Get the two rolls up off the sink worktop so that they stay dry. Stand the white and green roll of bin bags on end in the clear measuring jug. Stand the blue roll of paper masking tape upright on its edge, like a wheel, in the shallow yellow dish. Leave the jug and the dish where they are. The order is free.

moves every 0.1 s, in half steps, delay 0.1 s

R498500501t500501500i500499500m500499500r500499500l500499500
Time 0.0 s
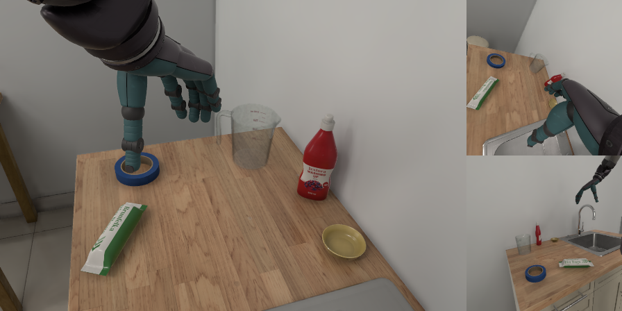C537 R487559338500600500537500593096t515488623i521606624m504606625r487607622l472604602e402480340

R495508507499494503500t500512501i500488501m500488500r500488500l500491505
R488520517498484505500t500511501i500487501l500492504
R480536532495474509500t500514501i500487501m500488500r500489500
R474550543493464512500t500503500i500499500m500499500r500494500l501495502
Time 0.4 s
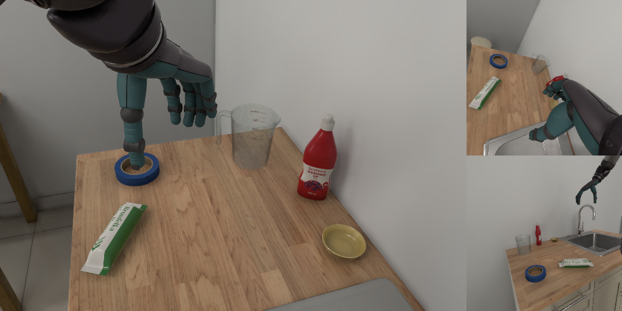C537 R486560339499600500533501594081t515499624i521593625m504596625r487596622l472596607e402480340

R470560552492458515500t500513501i500494501m500497500r500494500l500496502
R465564557491454518500t500503500i500497500m500495500
R465566557491452518500t500502500m500495500
R463566558491452518500t500499500i500503500m500499500r500499500
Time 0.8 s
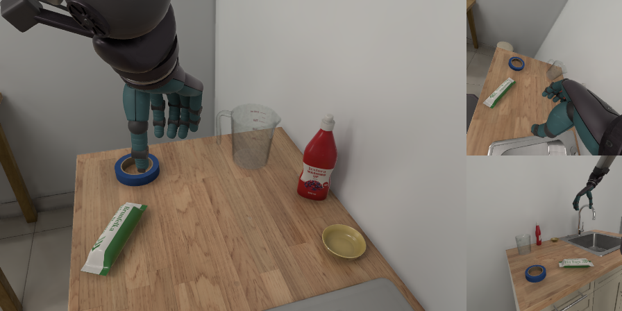C537 R481569346491599494512507599067t515507625i521588626m504590625r488589622l472590609e407482341

R463566558491452518500t501515499i500495500m500497500
R463566558491452518500t500499500i500502500m500499500
R463566558491452518500t500507500i500496500m500496500
R463566558491452518500t499492500i500502499m500500499
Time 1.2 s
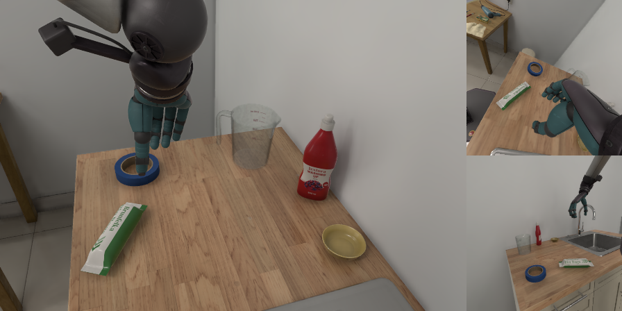C537 R476578354485598487489512599058t516514625i521586626m504588625r488589622l472590609e414484343

R463568558491454518500i500500499m500501500
R463566558493454517500m500501500
R463566558493454517500
R463566558493452517500
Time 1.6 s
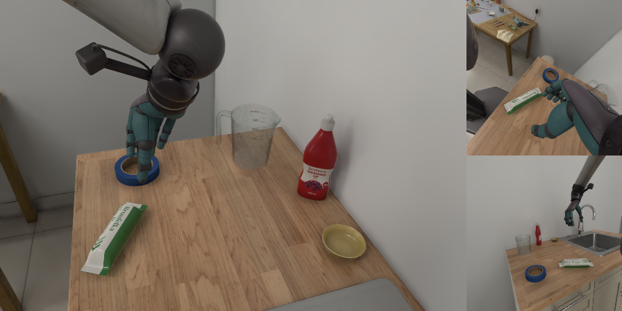C537 R471589362480596478464514592066t515507625i521588625m504588625r488589622l472590609e421488348

R463568558490452516500
R463568556490452516500
R463568556490452516500
R463568556491452518500
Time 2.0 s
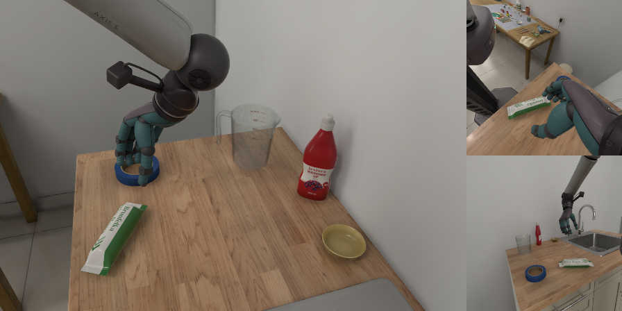C537 R465599371479592468440514579066t514506625i521588625m504588625r488589622l472590609e429494354

R463570556491452518500
R462570554491452518500
R463572553493452517500
R464574550493454517500
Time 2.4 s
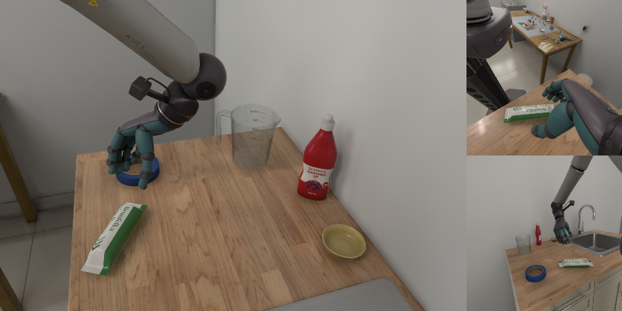C537 R460609379480588458421511561066t514506625i521588625m504588625r488589622l472590609e436502363

R466576545493454517500
R468578540491454518500
R475574530492456515500
R484568521493462512500
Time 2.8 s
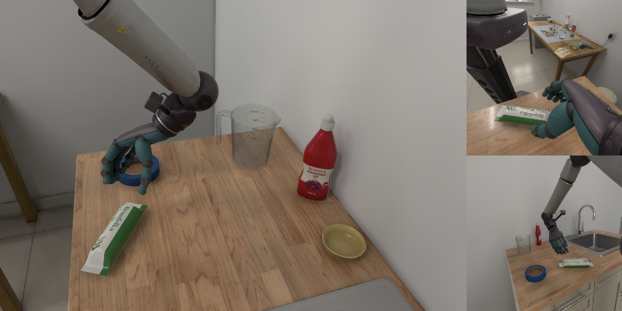C537 R455622387484584448407504536066t514506625i521588625m504588625r488589622l472590609e442512373

R490552511495472509500
hold
R497514499
hold
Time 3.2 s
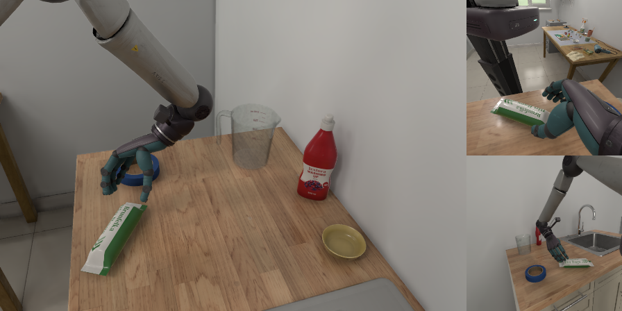C537 R454630389488582444402500522066t514506625i521588625m504588625r488589622l472590609e445521380

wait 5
R496498497
hold
hold
hold
R499502498i500498500m500499500r500499500l500499500
R498518496t501502500i500497500r500497500l500498500
R496536495t501510500i500494500m500497500
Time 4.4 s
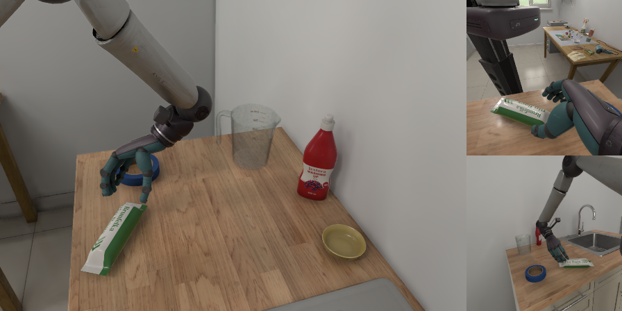C537 R453631389488582444402500521066t514506625i521587625m504588625r488588622l472590609e445522380

R496554495t501503500i500497500m500499500l500499500
R496562497t500510499i500495500m500496499
R496560497t500496499i500503500m500499500e514546520
R497550499t500496500i500503500
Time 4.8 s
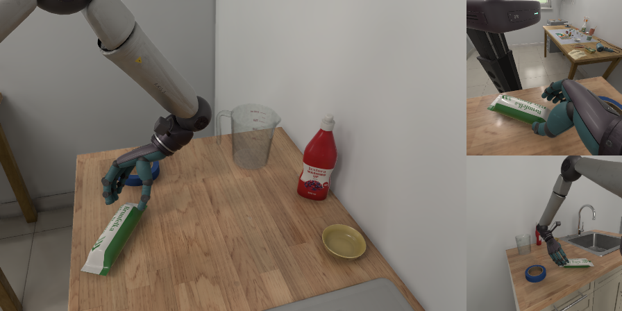C537 R453637389488582444402500521056t515513625i521582625m504585625r488586622l472588609e447527382

R496532497
Rm500501500
Rt500499500
hold
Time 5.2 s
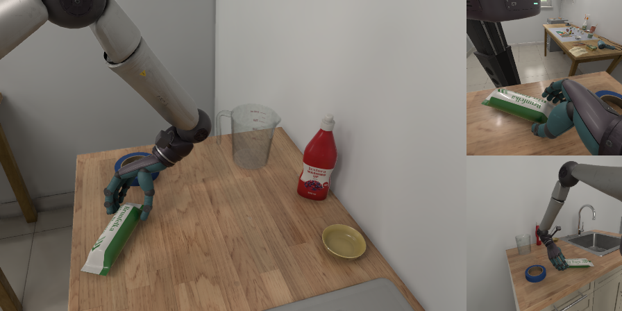C537 R453644388488582444402500521061t515509625i521585625m504585625r488586622l472588609e448531384

hold
Rt500506500i500493500m500494500r500494500l500493500
Rt500512500i500487500m500488500r500488500l500487500
Ri500488500m500488500r500488500l500488500
Rt500498500i500488500m500488500r500488500l500489500
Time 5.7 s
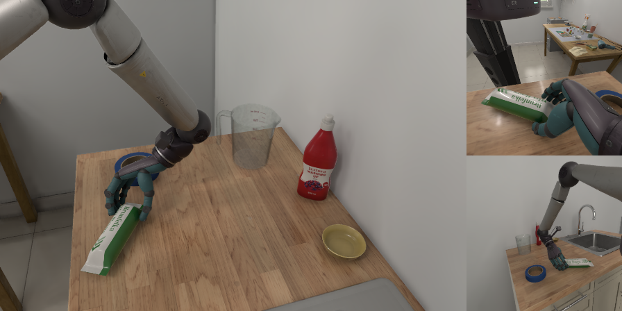C537 R453644388488582444402500521051t515513625i521579625m504580625r488580622l472581609e448531384

Rt500504500i500498500m500501500r500496500l500498500
Rt501517497i500495499m500500499
Rt502531494i499493498m500500499r500502500
Rt502529493i499488497m500495498
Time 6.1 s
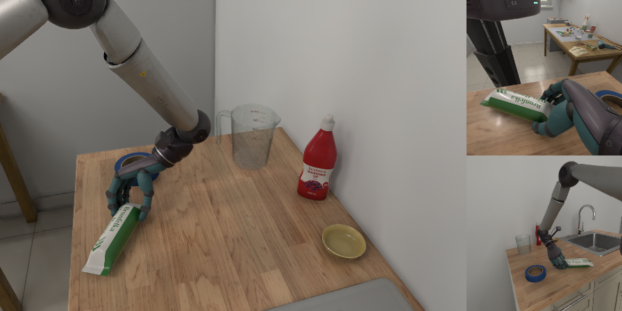C537 R453644388488582444402500521046t515514625i521575626m504576626r488571622l472573609e448531384

R497496499t502528493i499483496m500489497r500495499l500497500
R497476499505504496500t502526494i500481496
R500450500511508490500
R510418506519514484500m501490498
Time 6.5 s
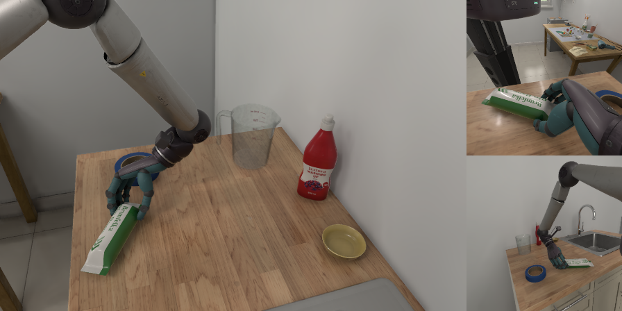C537 R453643388488582444402500522044t515518624i521576625m504577625r487571622l472572609e448531384

R521396516527518478500
R540384532531522476500t502528493r500497500
R555382545533524473500
R567386556535524472500
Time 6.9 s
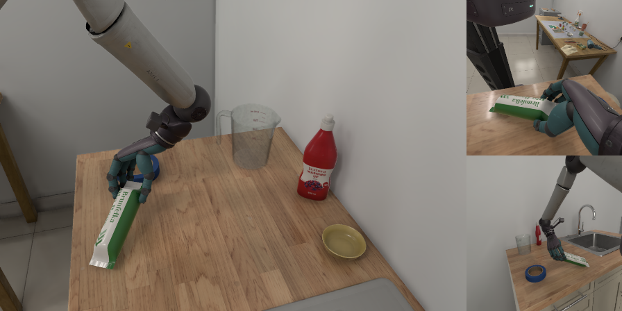C537 R456630391492589455405507530044t515517624i522575625m504576625r487567621l472571609e443516376

R576392565536526469500t503527493r500503500
R582400569536526469500
R587406574534526470500
R589410575534526470500r500498500
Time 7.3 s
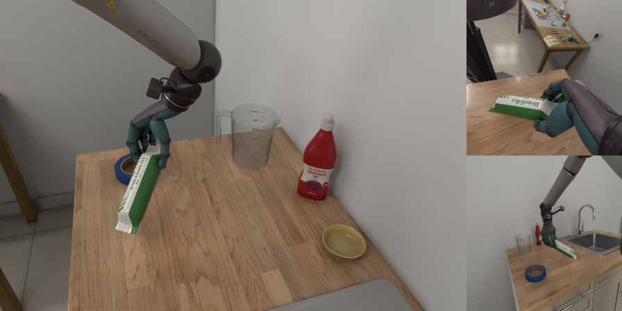C537 R467614401502596474412514544044t514517624i522575625m504577625r487568621l472571609e437505368

R589412575536526469500
R589412575536526469500
R588412575536526469500
R588412577536526469500t504527493r500502500
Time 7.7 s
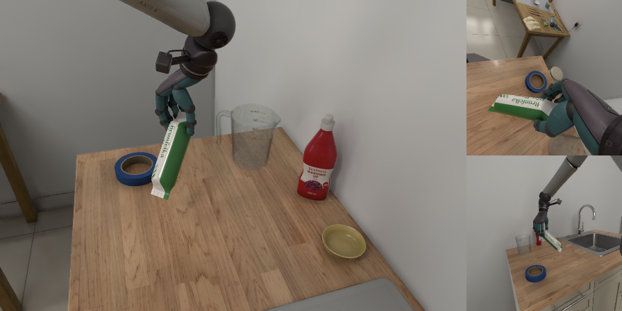C537 R482601414515598491421517559044t515517624i522575625m504577625r487566621l472571609e435501363

R588414577536526469500
R588416577536526469500
R588416577536526469500t502527493i498483496r500498500
R588416577538526468500e502502504
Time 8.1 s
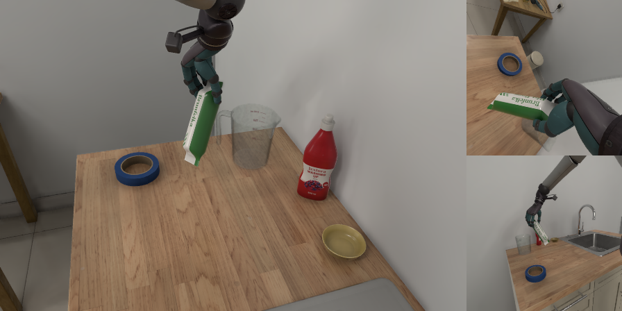C537 R496588426530595506433517573044t516517624i522576625m504576625r487568621l472571609e434499361

R587418580538524468500
R587422580536524469500t501527493r500501500
R587428580536524469500
R583444575533524473500
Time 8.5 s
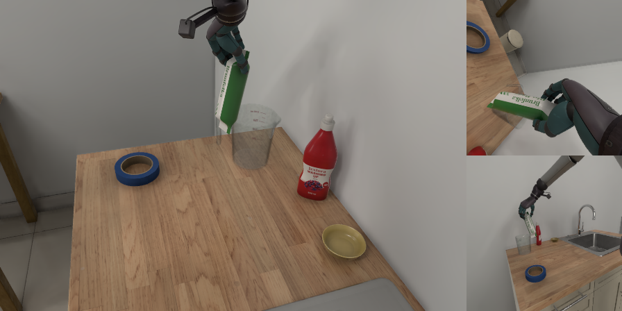C537 R511576439547586519446511583044t517517624i521576625m504576625r487566621l472571609e434500362

R578464569530522474500
R559492554525518479500
R540514536519514484500
R520520519512508488500
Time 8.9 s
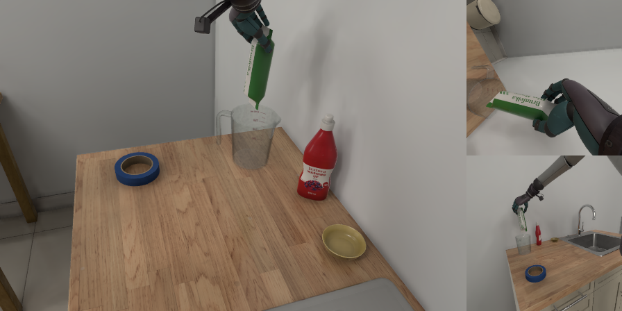C537 R524569451560576526457503590044t516517624i521576625m504576625r487567621l472571609e438504364

hold
Rt500527493r500499500
hold
hold
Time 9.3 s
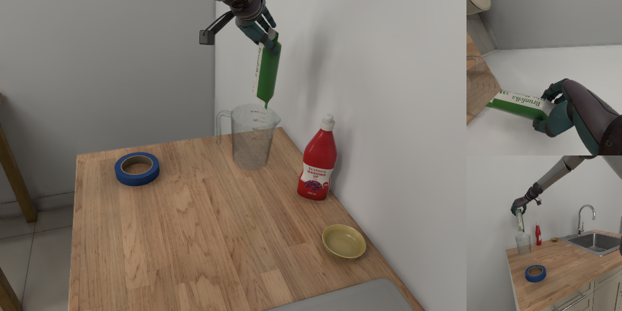C537 R527571453565571527461501592044t516517624i521576625m504576625r487567621l472571609e440506364

hold
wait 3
R495496498
Rt499527493
hold
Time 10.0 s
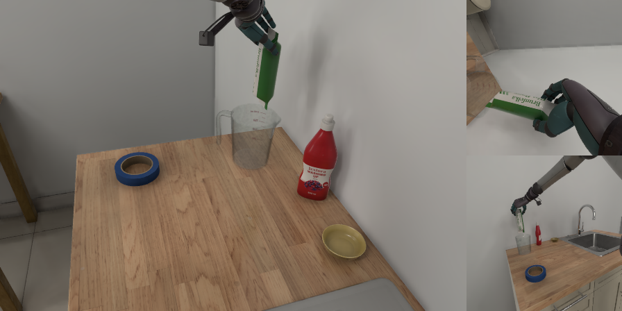C537 R527572453565571527461501592044t516517624i521576625m504576625r487567621l472571609e440506364

hold
R497520499500500504500
R499546498499500507500
R500582500496500511500
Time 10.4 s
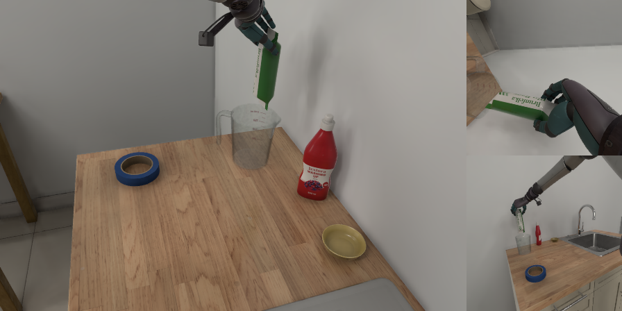C537 R527573453564572527461500592044t515517624i521575625m504576625r487567621l472571609e440506364

R500606500496500511500
R499622498
R496628497498500505500e543558506
R496620497e539558503
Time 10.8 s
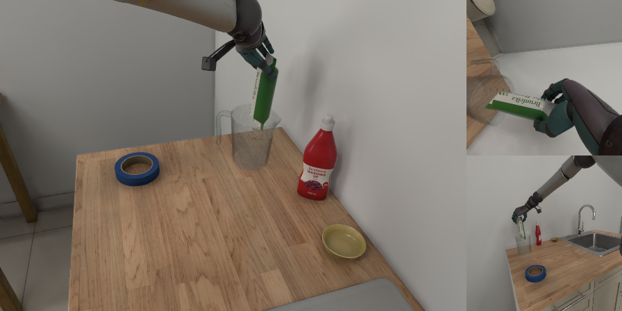C537 R528589454560575526461500592044t515517624i521575625m504576625r487567621l472571609e445513365

R496610497e537556502
R496592497
R496576497
R495556498
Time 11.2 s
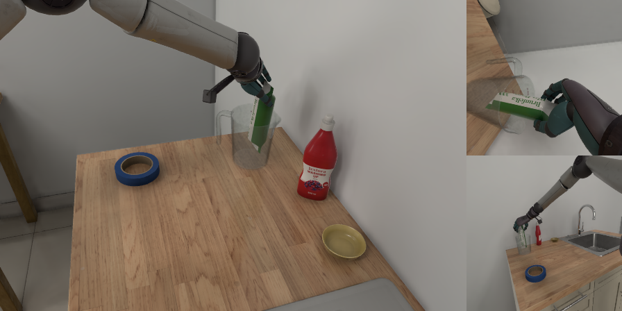C537 R528606453560576526461500592044t515517624i521575625m504576625r487567621l472571609e451521365

R495540498
R495522498
hold
R496504497
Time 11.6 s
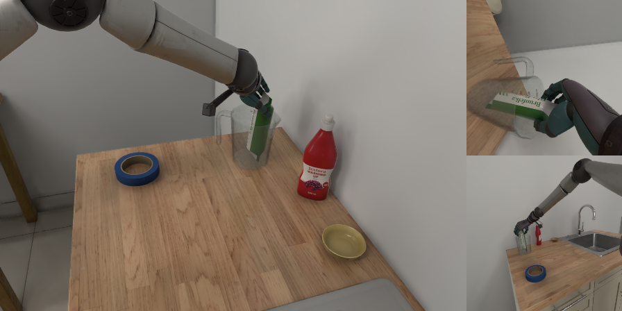C537 R527613453560576526461500592044t514517624i520575625m504576625r487567621l472571609e454526364

Rt502527493
hold
hold
R497498499500500500500
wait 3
R497496499
Rt503528494i500483497
hold
hold
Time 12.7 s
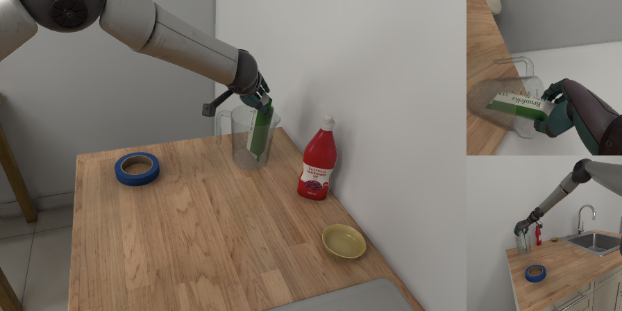C537 R527613453560576526461499592044t514517624i520575625m504576625r487567621l472571609e454526364

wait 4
Rt502523495i500487497m500492498r501500500
Rt501509499i500495499m500497499r501500500
Rt500499500i500501500m500501500r500501500l500501500
Rt500497500i500503500m500503500r499503500l500503500
Rt500496500i500505500m500505500r499505500l500506500
Rt500492499i500509500m500509500r500516500l500514500
Rt500494500i499506500m500505500r500513500
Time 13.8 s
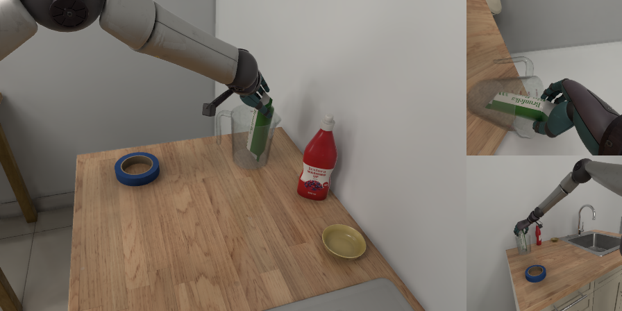C537 R527612453560576526461500592050t515513625i522578625m504579625r487570622l472574609e454526364

Rt500497500m500502500r500510500
Rt500501500r500503500
hold
hold
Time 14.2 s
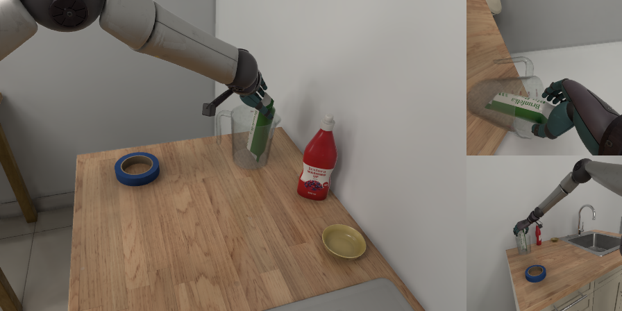C537 R527612454560576526461500592060t514509624i521584625m504584625r487584622l472586609e454526364

R486484494
R472468489
R451452481500504500500
R430444478501508502500
R416456478500520504500
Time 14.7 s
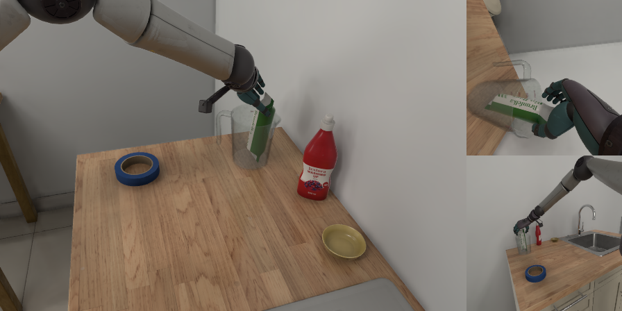C537 R525609452560576526461499592060t514509624i521584625m504584625r487584622l472586609e453522362

R408472480501530506500
R404494484503540510500
R401508483503546510500
R399522484502550513500
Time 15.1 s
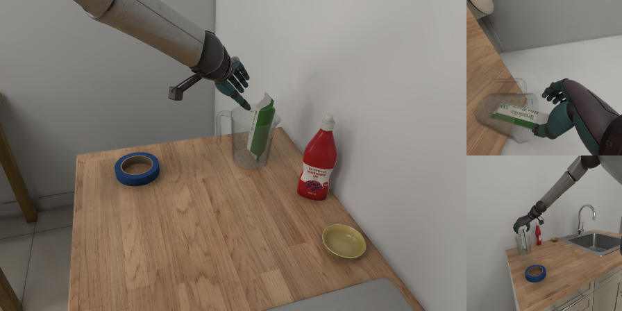C537 R512604449561577518474498596060t514509624i521584625m504584625r487584622l472586609e447511357

R399528484501550511500
R400534486501550511500e517518481
R403538487503550510500e522526494
R405540488503550510500e519526511
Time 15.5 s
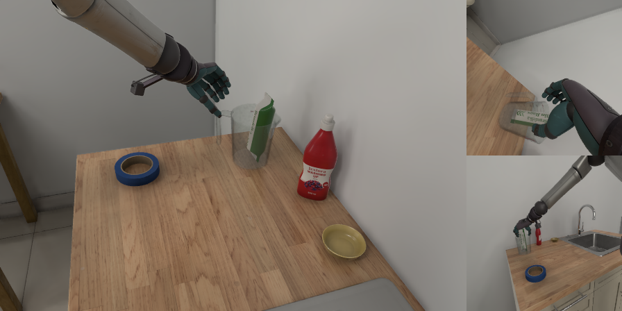C537 R497608447559581503500496600060t514509624i521584625m504584625r487584622l472586609e447511352

R407540487503552510500e512524530
R408542489503552510500e508524545
R408544489503552510500e506524555
R410546488503550512500e505528562
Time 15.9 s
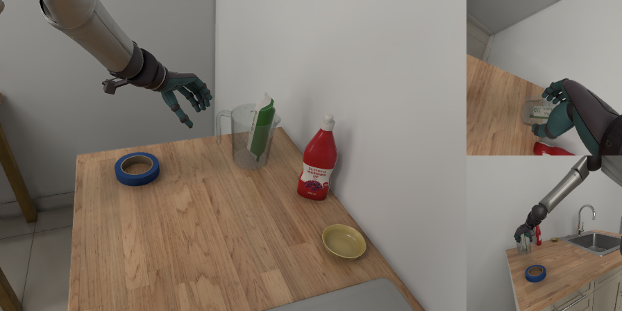C537 R483615445553584489527495596060t514509624i521584625m504584625r487584622l472586609e450515354

R412548487503550510500e505532566
R413552486501550511500
R417556489501550511500
R424562490501550511500
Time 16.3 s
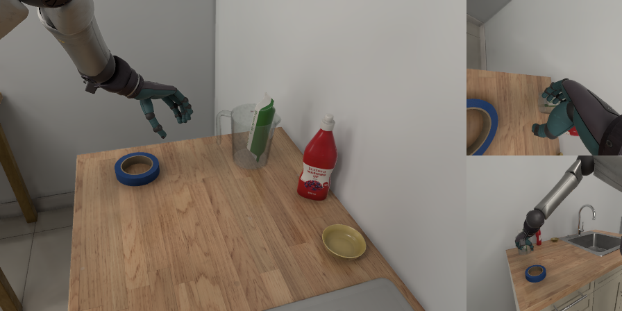C537 R469622442543587478552496585060t514509624i521584625m504584625r487584622l472586609e451519364

R435566489503548510500
R454564491502542508500
R472558493502534508500e507556546
R488540497500524504500e507542528
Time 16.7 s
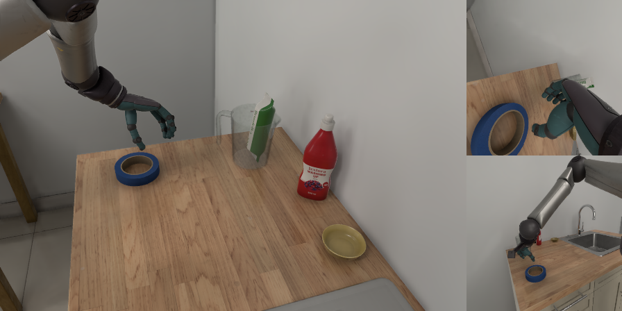C537 R458632441531590469572499569060t514509624i521584625m504584625r487584622l472586609e451527375

R495524498
hold
hold
hold
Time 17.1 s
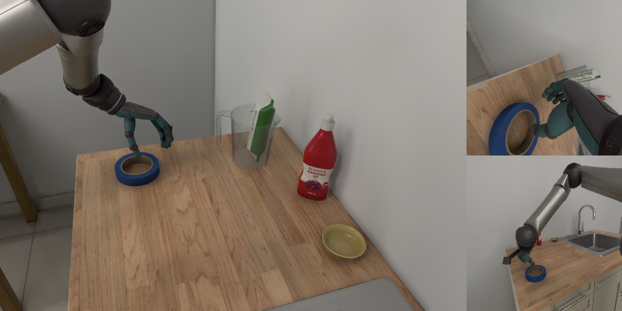C537 R456638441526590466579500562060t514509624i521584625m504584625r487584622l472586609e452532378

R499498498
hold
hold
R501498497
R502498499
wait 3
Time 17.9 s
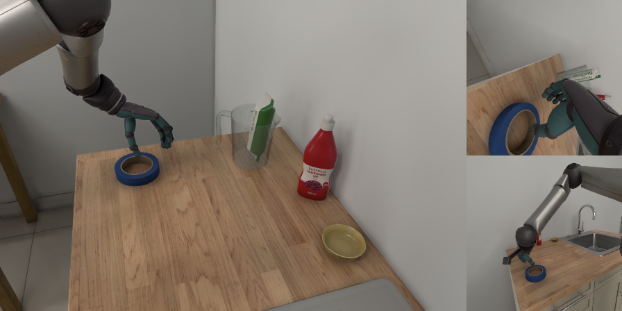C537 R456638441526590466579500562060t514509624i521584625m504584625r487584622l472586609e452532378

hold
R500520496t501512500i500489500m500488500r500488500l500488500
R500540496
R499554494t500512500i500488500m500489500r500489500l500490500
R500552496t500503499i500498499m500499499
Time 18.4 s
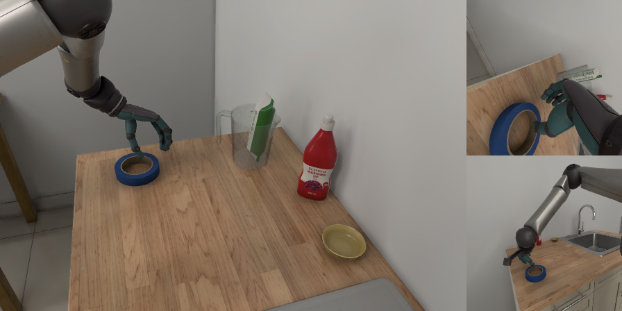C537 R457640440526590466579500562043t515517625i521576626m504575626r487575622l472576609e452533379

R500538496t501511498i500494499m500497499
R499520498t500501500i500498500m500499500
Rt500509498i500493499m500496499
Rt499497501i500501500m500501500
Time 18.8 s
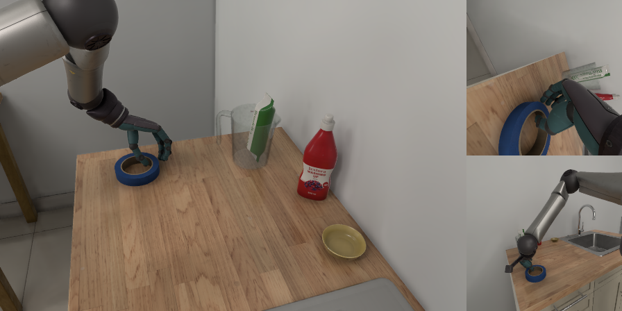C537 R457647440526590466579500562029t516526623i520569625m504571625r487571622l472573609e452538381

Rm500500501
Rm500501501
Rt500503501i500497501m500496501r500494500l501495500
Ri500497501m500494500
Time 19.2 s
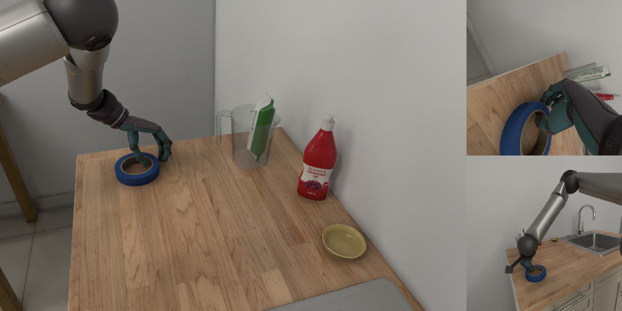C537 R457647440526590466579500562031t515524624i521570625m504571626r487571622l472573609e452538381

Rt500505500i500496500r500494500l500495500
Rt500506500i500494500m500494500r500494500l500495500
Rt500505500i501494500m500494500r500494500l500495500
Rt500505500i501495500m500494500r500494500l500494500
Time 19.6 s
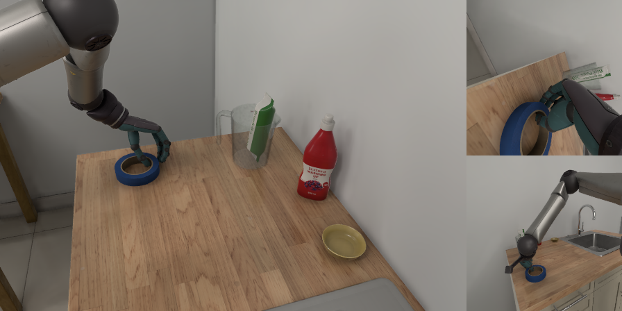C537 R457647440526590466579500562021t515529625i521565625m504565626r487563622l472567609e452538381

Rt500505500i500494500m500494500r500494500l500494500
Rt500501500i500494500m500499500r500494500l500494500
Rt500505498i500497499m500498499l500494500
Rt501515495i499495497m500496497
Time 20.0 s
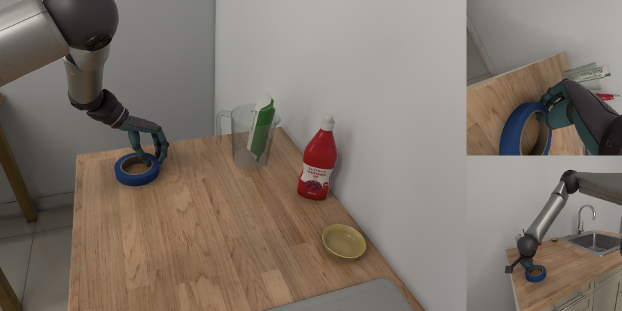C537 R457647440526590466579500562012t515532625i521560626m504559626r487556622l472560609e452538381

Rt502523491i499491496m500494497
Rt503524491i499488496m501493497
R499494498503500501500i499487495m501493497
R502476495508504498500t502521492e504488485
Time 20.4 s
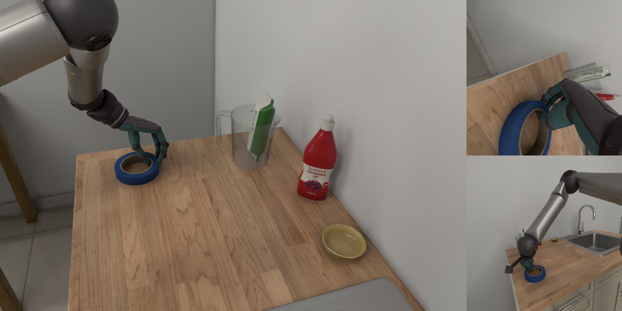C537 R457647440526590466579500562010t515536624i521561626m504559625r487553622l472556609e452538381

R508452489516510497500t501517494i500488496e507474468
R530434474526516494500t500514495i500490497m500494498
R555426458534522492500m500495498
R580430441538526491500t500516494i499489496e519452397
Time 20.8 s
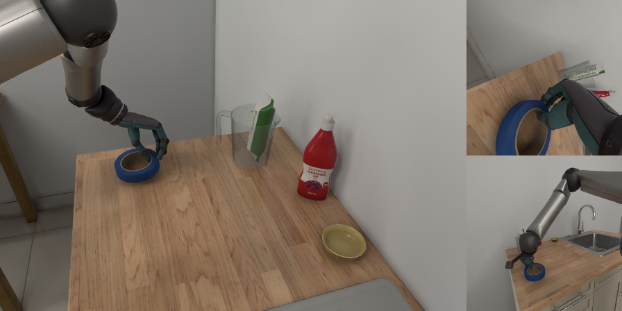C537 R458642439526592471581495558010t516535624i521561626m504559625r487553622l472555609e453535377

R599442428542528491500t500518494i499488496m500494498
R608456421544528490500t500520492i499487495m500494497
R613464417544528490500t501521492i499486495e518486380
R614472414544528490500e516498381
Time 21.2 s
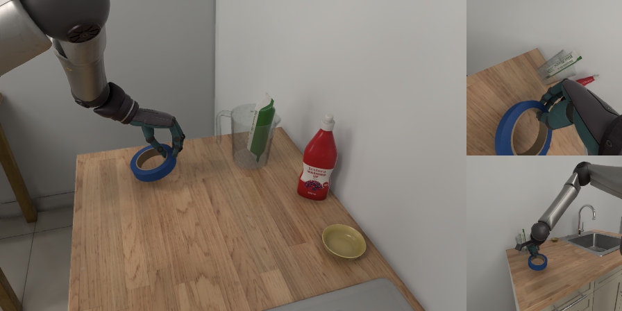C537 R472633431528595488588480544010t515535624i521561626m503559625r487553622l472555609e456528361

R614476414544528490500t501521492e514508382
R615478416546528489500e511514386
R615478416546530489500e508520387
R615478416546530489500e503526392
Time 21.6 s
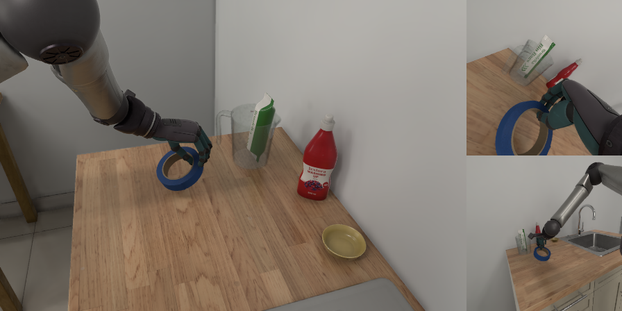C537 R490629419532594505591467524009t515535624i520560625m503559625r487553622l472555609e458528343

R614478414546530489500e501532395
R614478414546528489500e497536402
R614480414544528490500e496542404
R615480416544528490500e494550410
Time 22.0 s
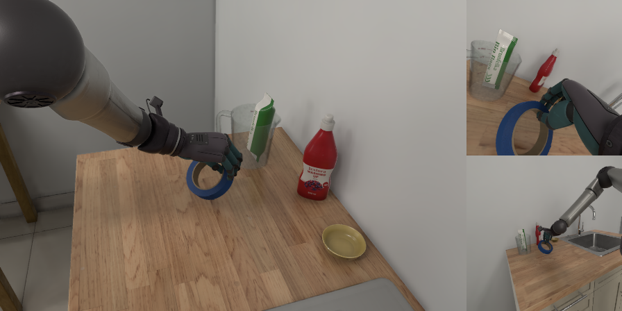C537 R508626407540589522591459501009t515535624i520560625m503559625r487553622l472555609e459533327

R613482417544530490500
R613482417546530489500
R613484417546530489500
R613486417546530489500e493566439
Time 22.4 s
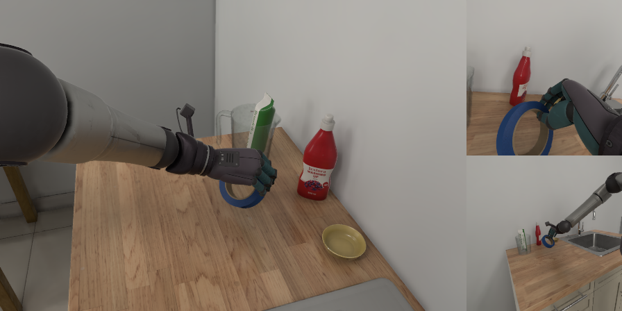C537 R526623395548580535587457477009t515535624i520560625m503559625r487554622l472555609e458540314

R613486417546530489500e494574445
R613490417545530487500t501521492i500487495r501499499
R614492418545530487500
R614496418543528488500
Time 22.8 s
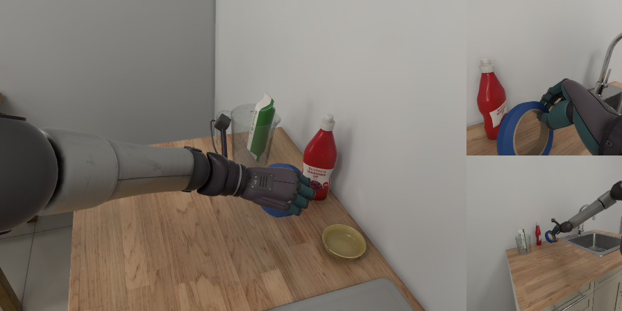C537 R542621384558569544581460456009t514535624i520560625m503559625r487554622l472555609e457550305

R611500422544528490500t502521492r500496498e502578490
R604504425542526491500e503578496
R592510433538526491500
R571518446531522491500
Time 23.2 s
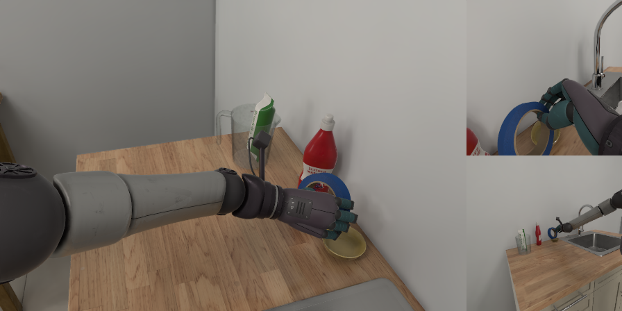C537 R563620371569553549569470435009t514535624i521560625m503559625r487553621l472555609e457562303

R551524462524518495500
R529520477516510497500r501499500
R513512489
hold
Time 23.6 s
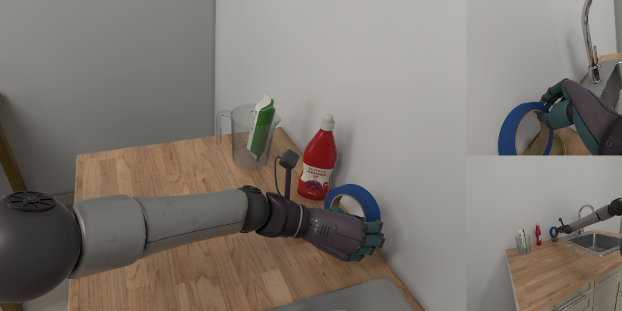C537 R573623364576543549561478424009t514535624i521560625m503559625r487552621l472555609e458571305

R499500498502502499500
hold
hold
R494514496504500494500t504521492m501492497r500499500
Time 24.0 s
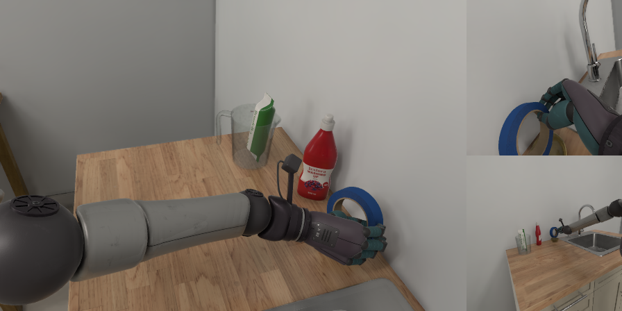C537 R574623364577542549560479423010t514535624i521560625m503560625r488552621l472555609e458572305

R490528494508500489500
R488544494511500486500
R491546495511500486500r500501500
R493540499509500487500
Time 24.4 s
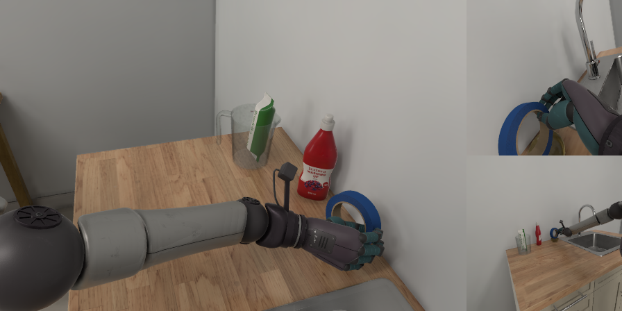C537 R573627363578537550559479422010t514535624i521560625m504560626r488552621l472555609e458576305

R496532500506500490500
hold
hold
R497502499
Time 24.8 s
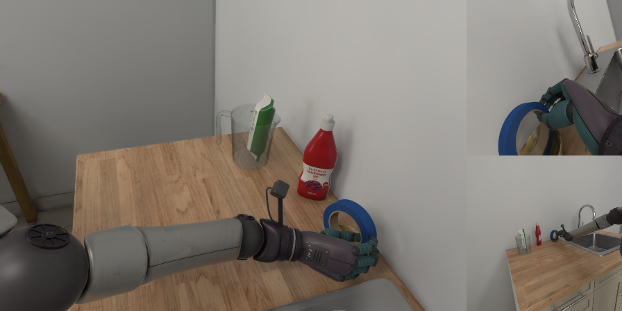C537 R573632363580531551558479422009t514535624i521560625m504560626r488553621l472555609e457583306

hold
hold
hold
hold
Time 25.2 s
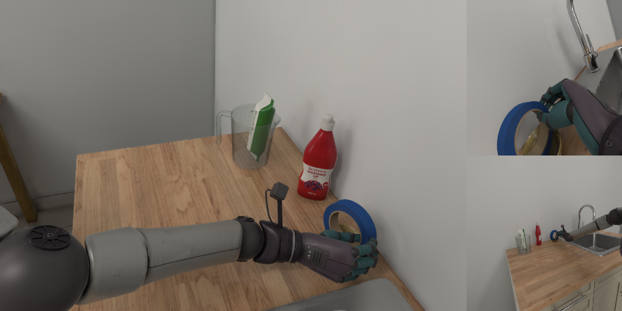C537 R573633363580530551558479422009t515535624i521560625m504559626r488553621l472555609e457583307

hold
Re495508498
hold
R496500500
hold
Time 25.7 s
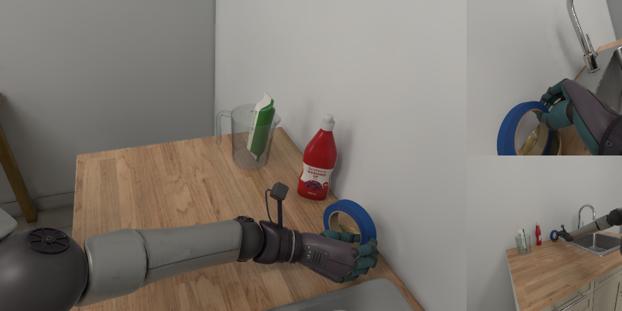C537 R573633363580530551558479422009t515535624i521560625m504559626r488553621l472555609e456584306

hold
Rt504521492r500499500
hold
Rt503516495i499490497m501494498
Rt501505498i500497499m500498499
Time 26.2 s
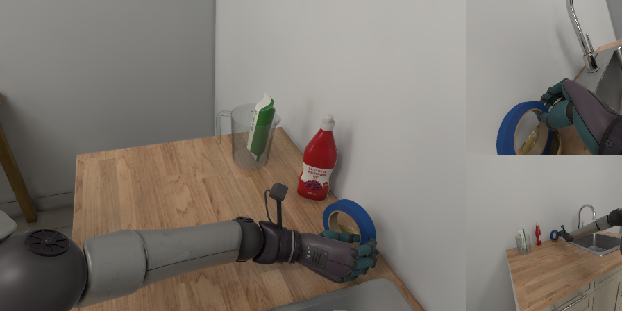C537 R572633363580530551558479422009t515535624i521560625m504559626r488552621l472555609e456585306

Rt500499500i500501500m500501500r500502500l500501500
Rt500497500i500503500m500503500r500504500l500504500
Rt500496500i500505500m500505500r500506500l500506500
Rt500487500i500513500m500513500r500514500l500514500
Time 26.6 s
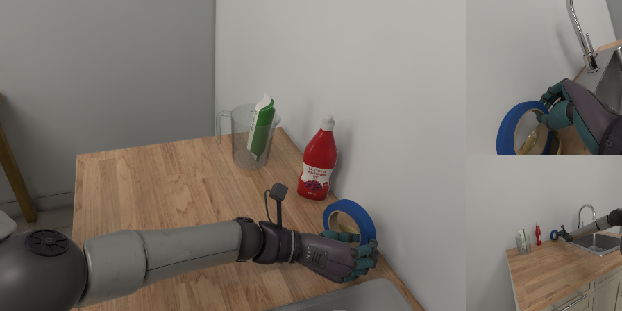C537 R572633363580530551558479422015t515533624i521563626m504561626r488555621l472558609e456585306

Rt500489500i500509500m500510500l500511500
Ri500505500m500506499r500510500l501509500
Rt500498500r500507501l500506500
hold
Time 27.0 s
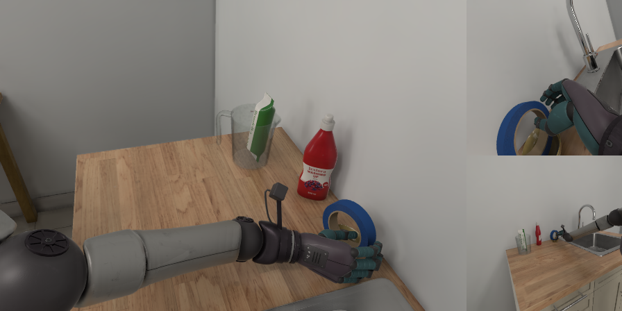C537 R572633363580530551558479422035t515522624i521572626m504572626r488567621l472570610e456585306

R496498497
R484494490
R469492477
R449486463
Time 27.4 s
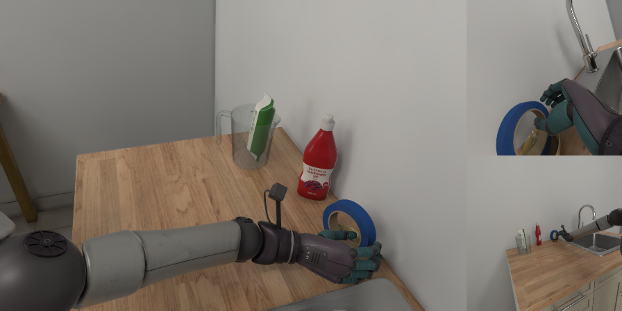C537 R572633362580530551558479421035t515522624i521572626m504572625r488572622l472574610e456585306

R434478452
R425460445
R423442446e459436420
R433424453e470406437
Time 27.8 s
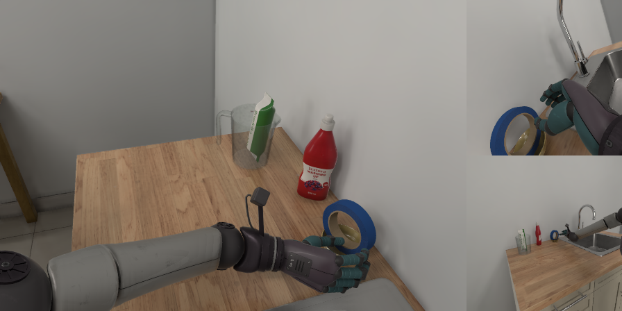C537 R562629355580530551558479421035t515522624i521572626m504572625r488572622l472574610e452581296

R446416462e484382461
R460420473e492374484
R470432479e496390497
R480454487e496420502
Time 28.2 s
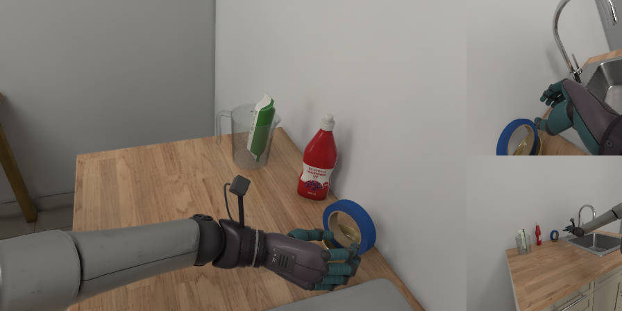C537 R554617349580530551558479421035t515522624i521572626m504572625r488572622l472574610e448565288

R488472494
hold
hold
hold
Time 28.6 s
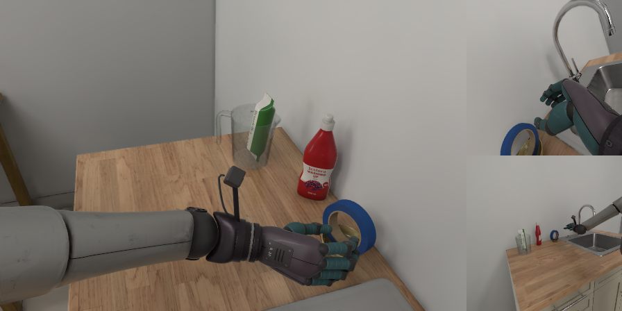C537 R552613348580530551558479421035t515522624i521572626m504572625r488572622l472574610e447556288

hold
hold
hold
hold
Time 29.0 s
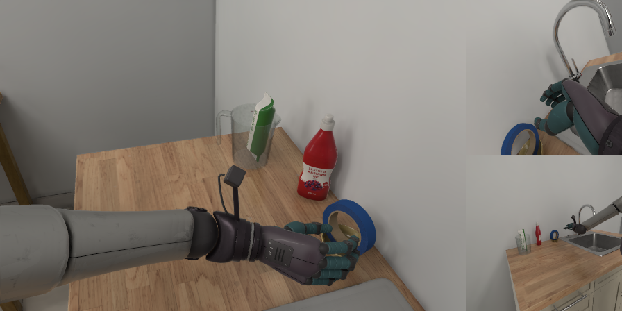C537 R552613348580530551558479421035t515522624i521572626m504572625r488572622l472574610e447555289

hold
hold
hold
hold
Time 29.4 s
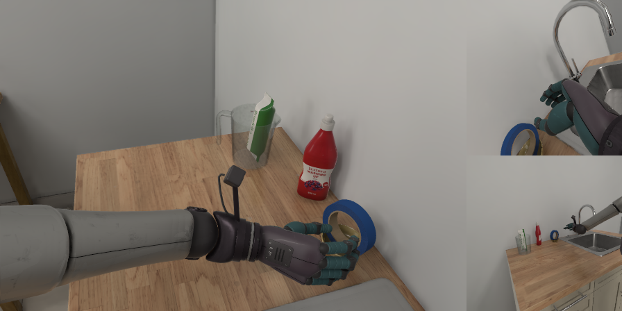C537 R552613348580530551558479421035t515522624i521572626m504572625r488572622l472574610e447555289

done
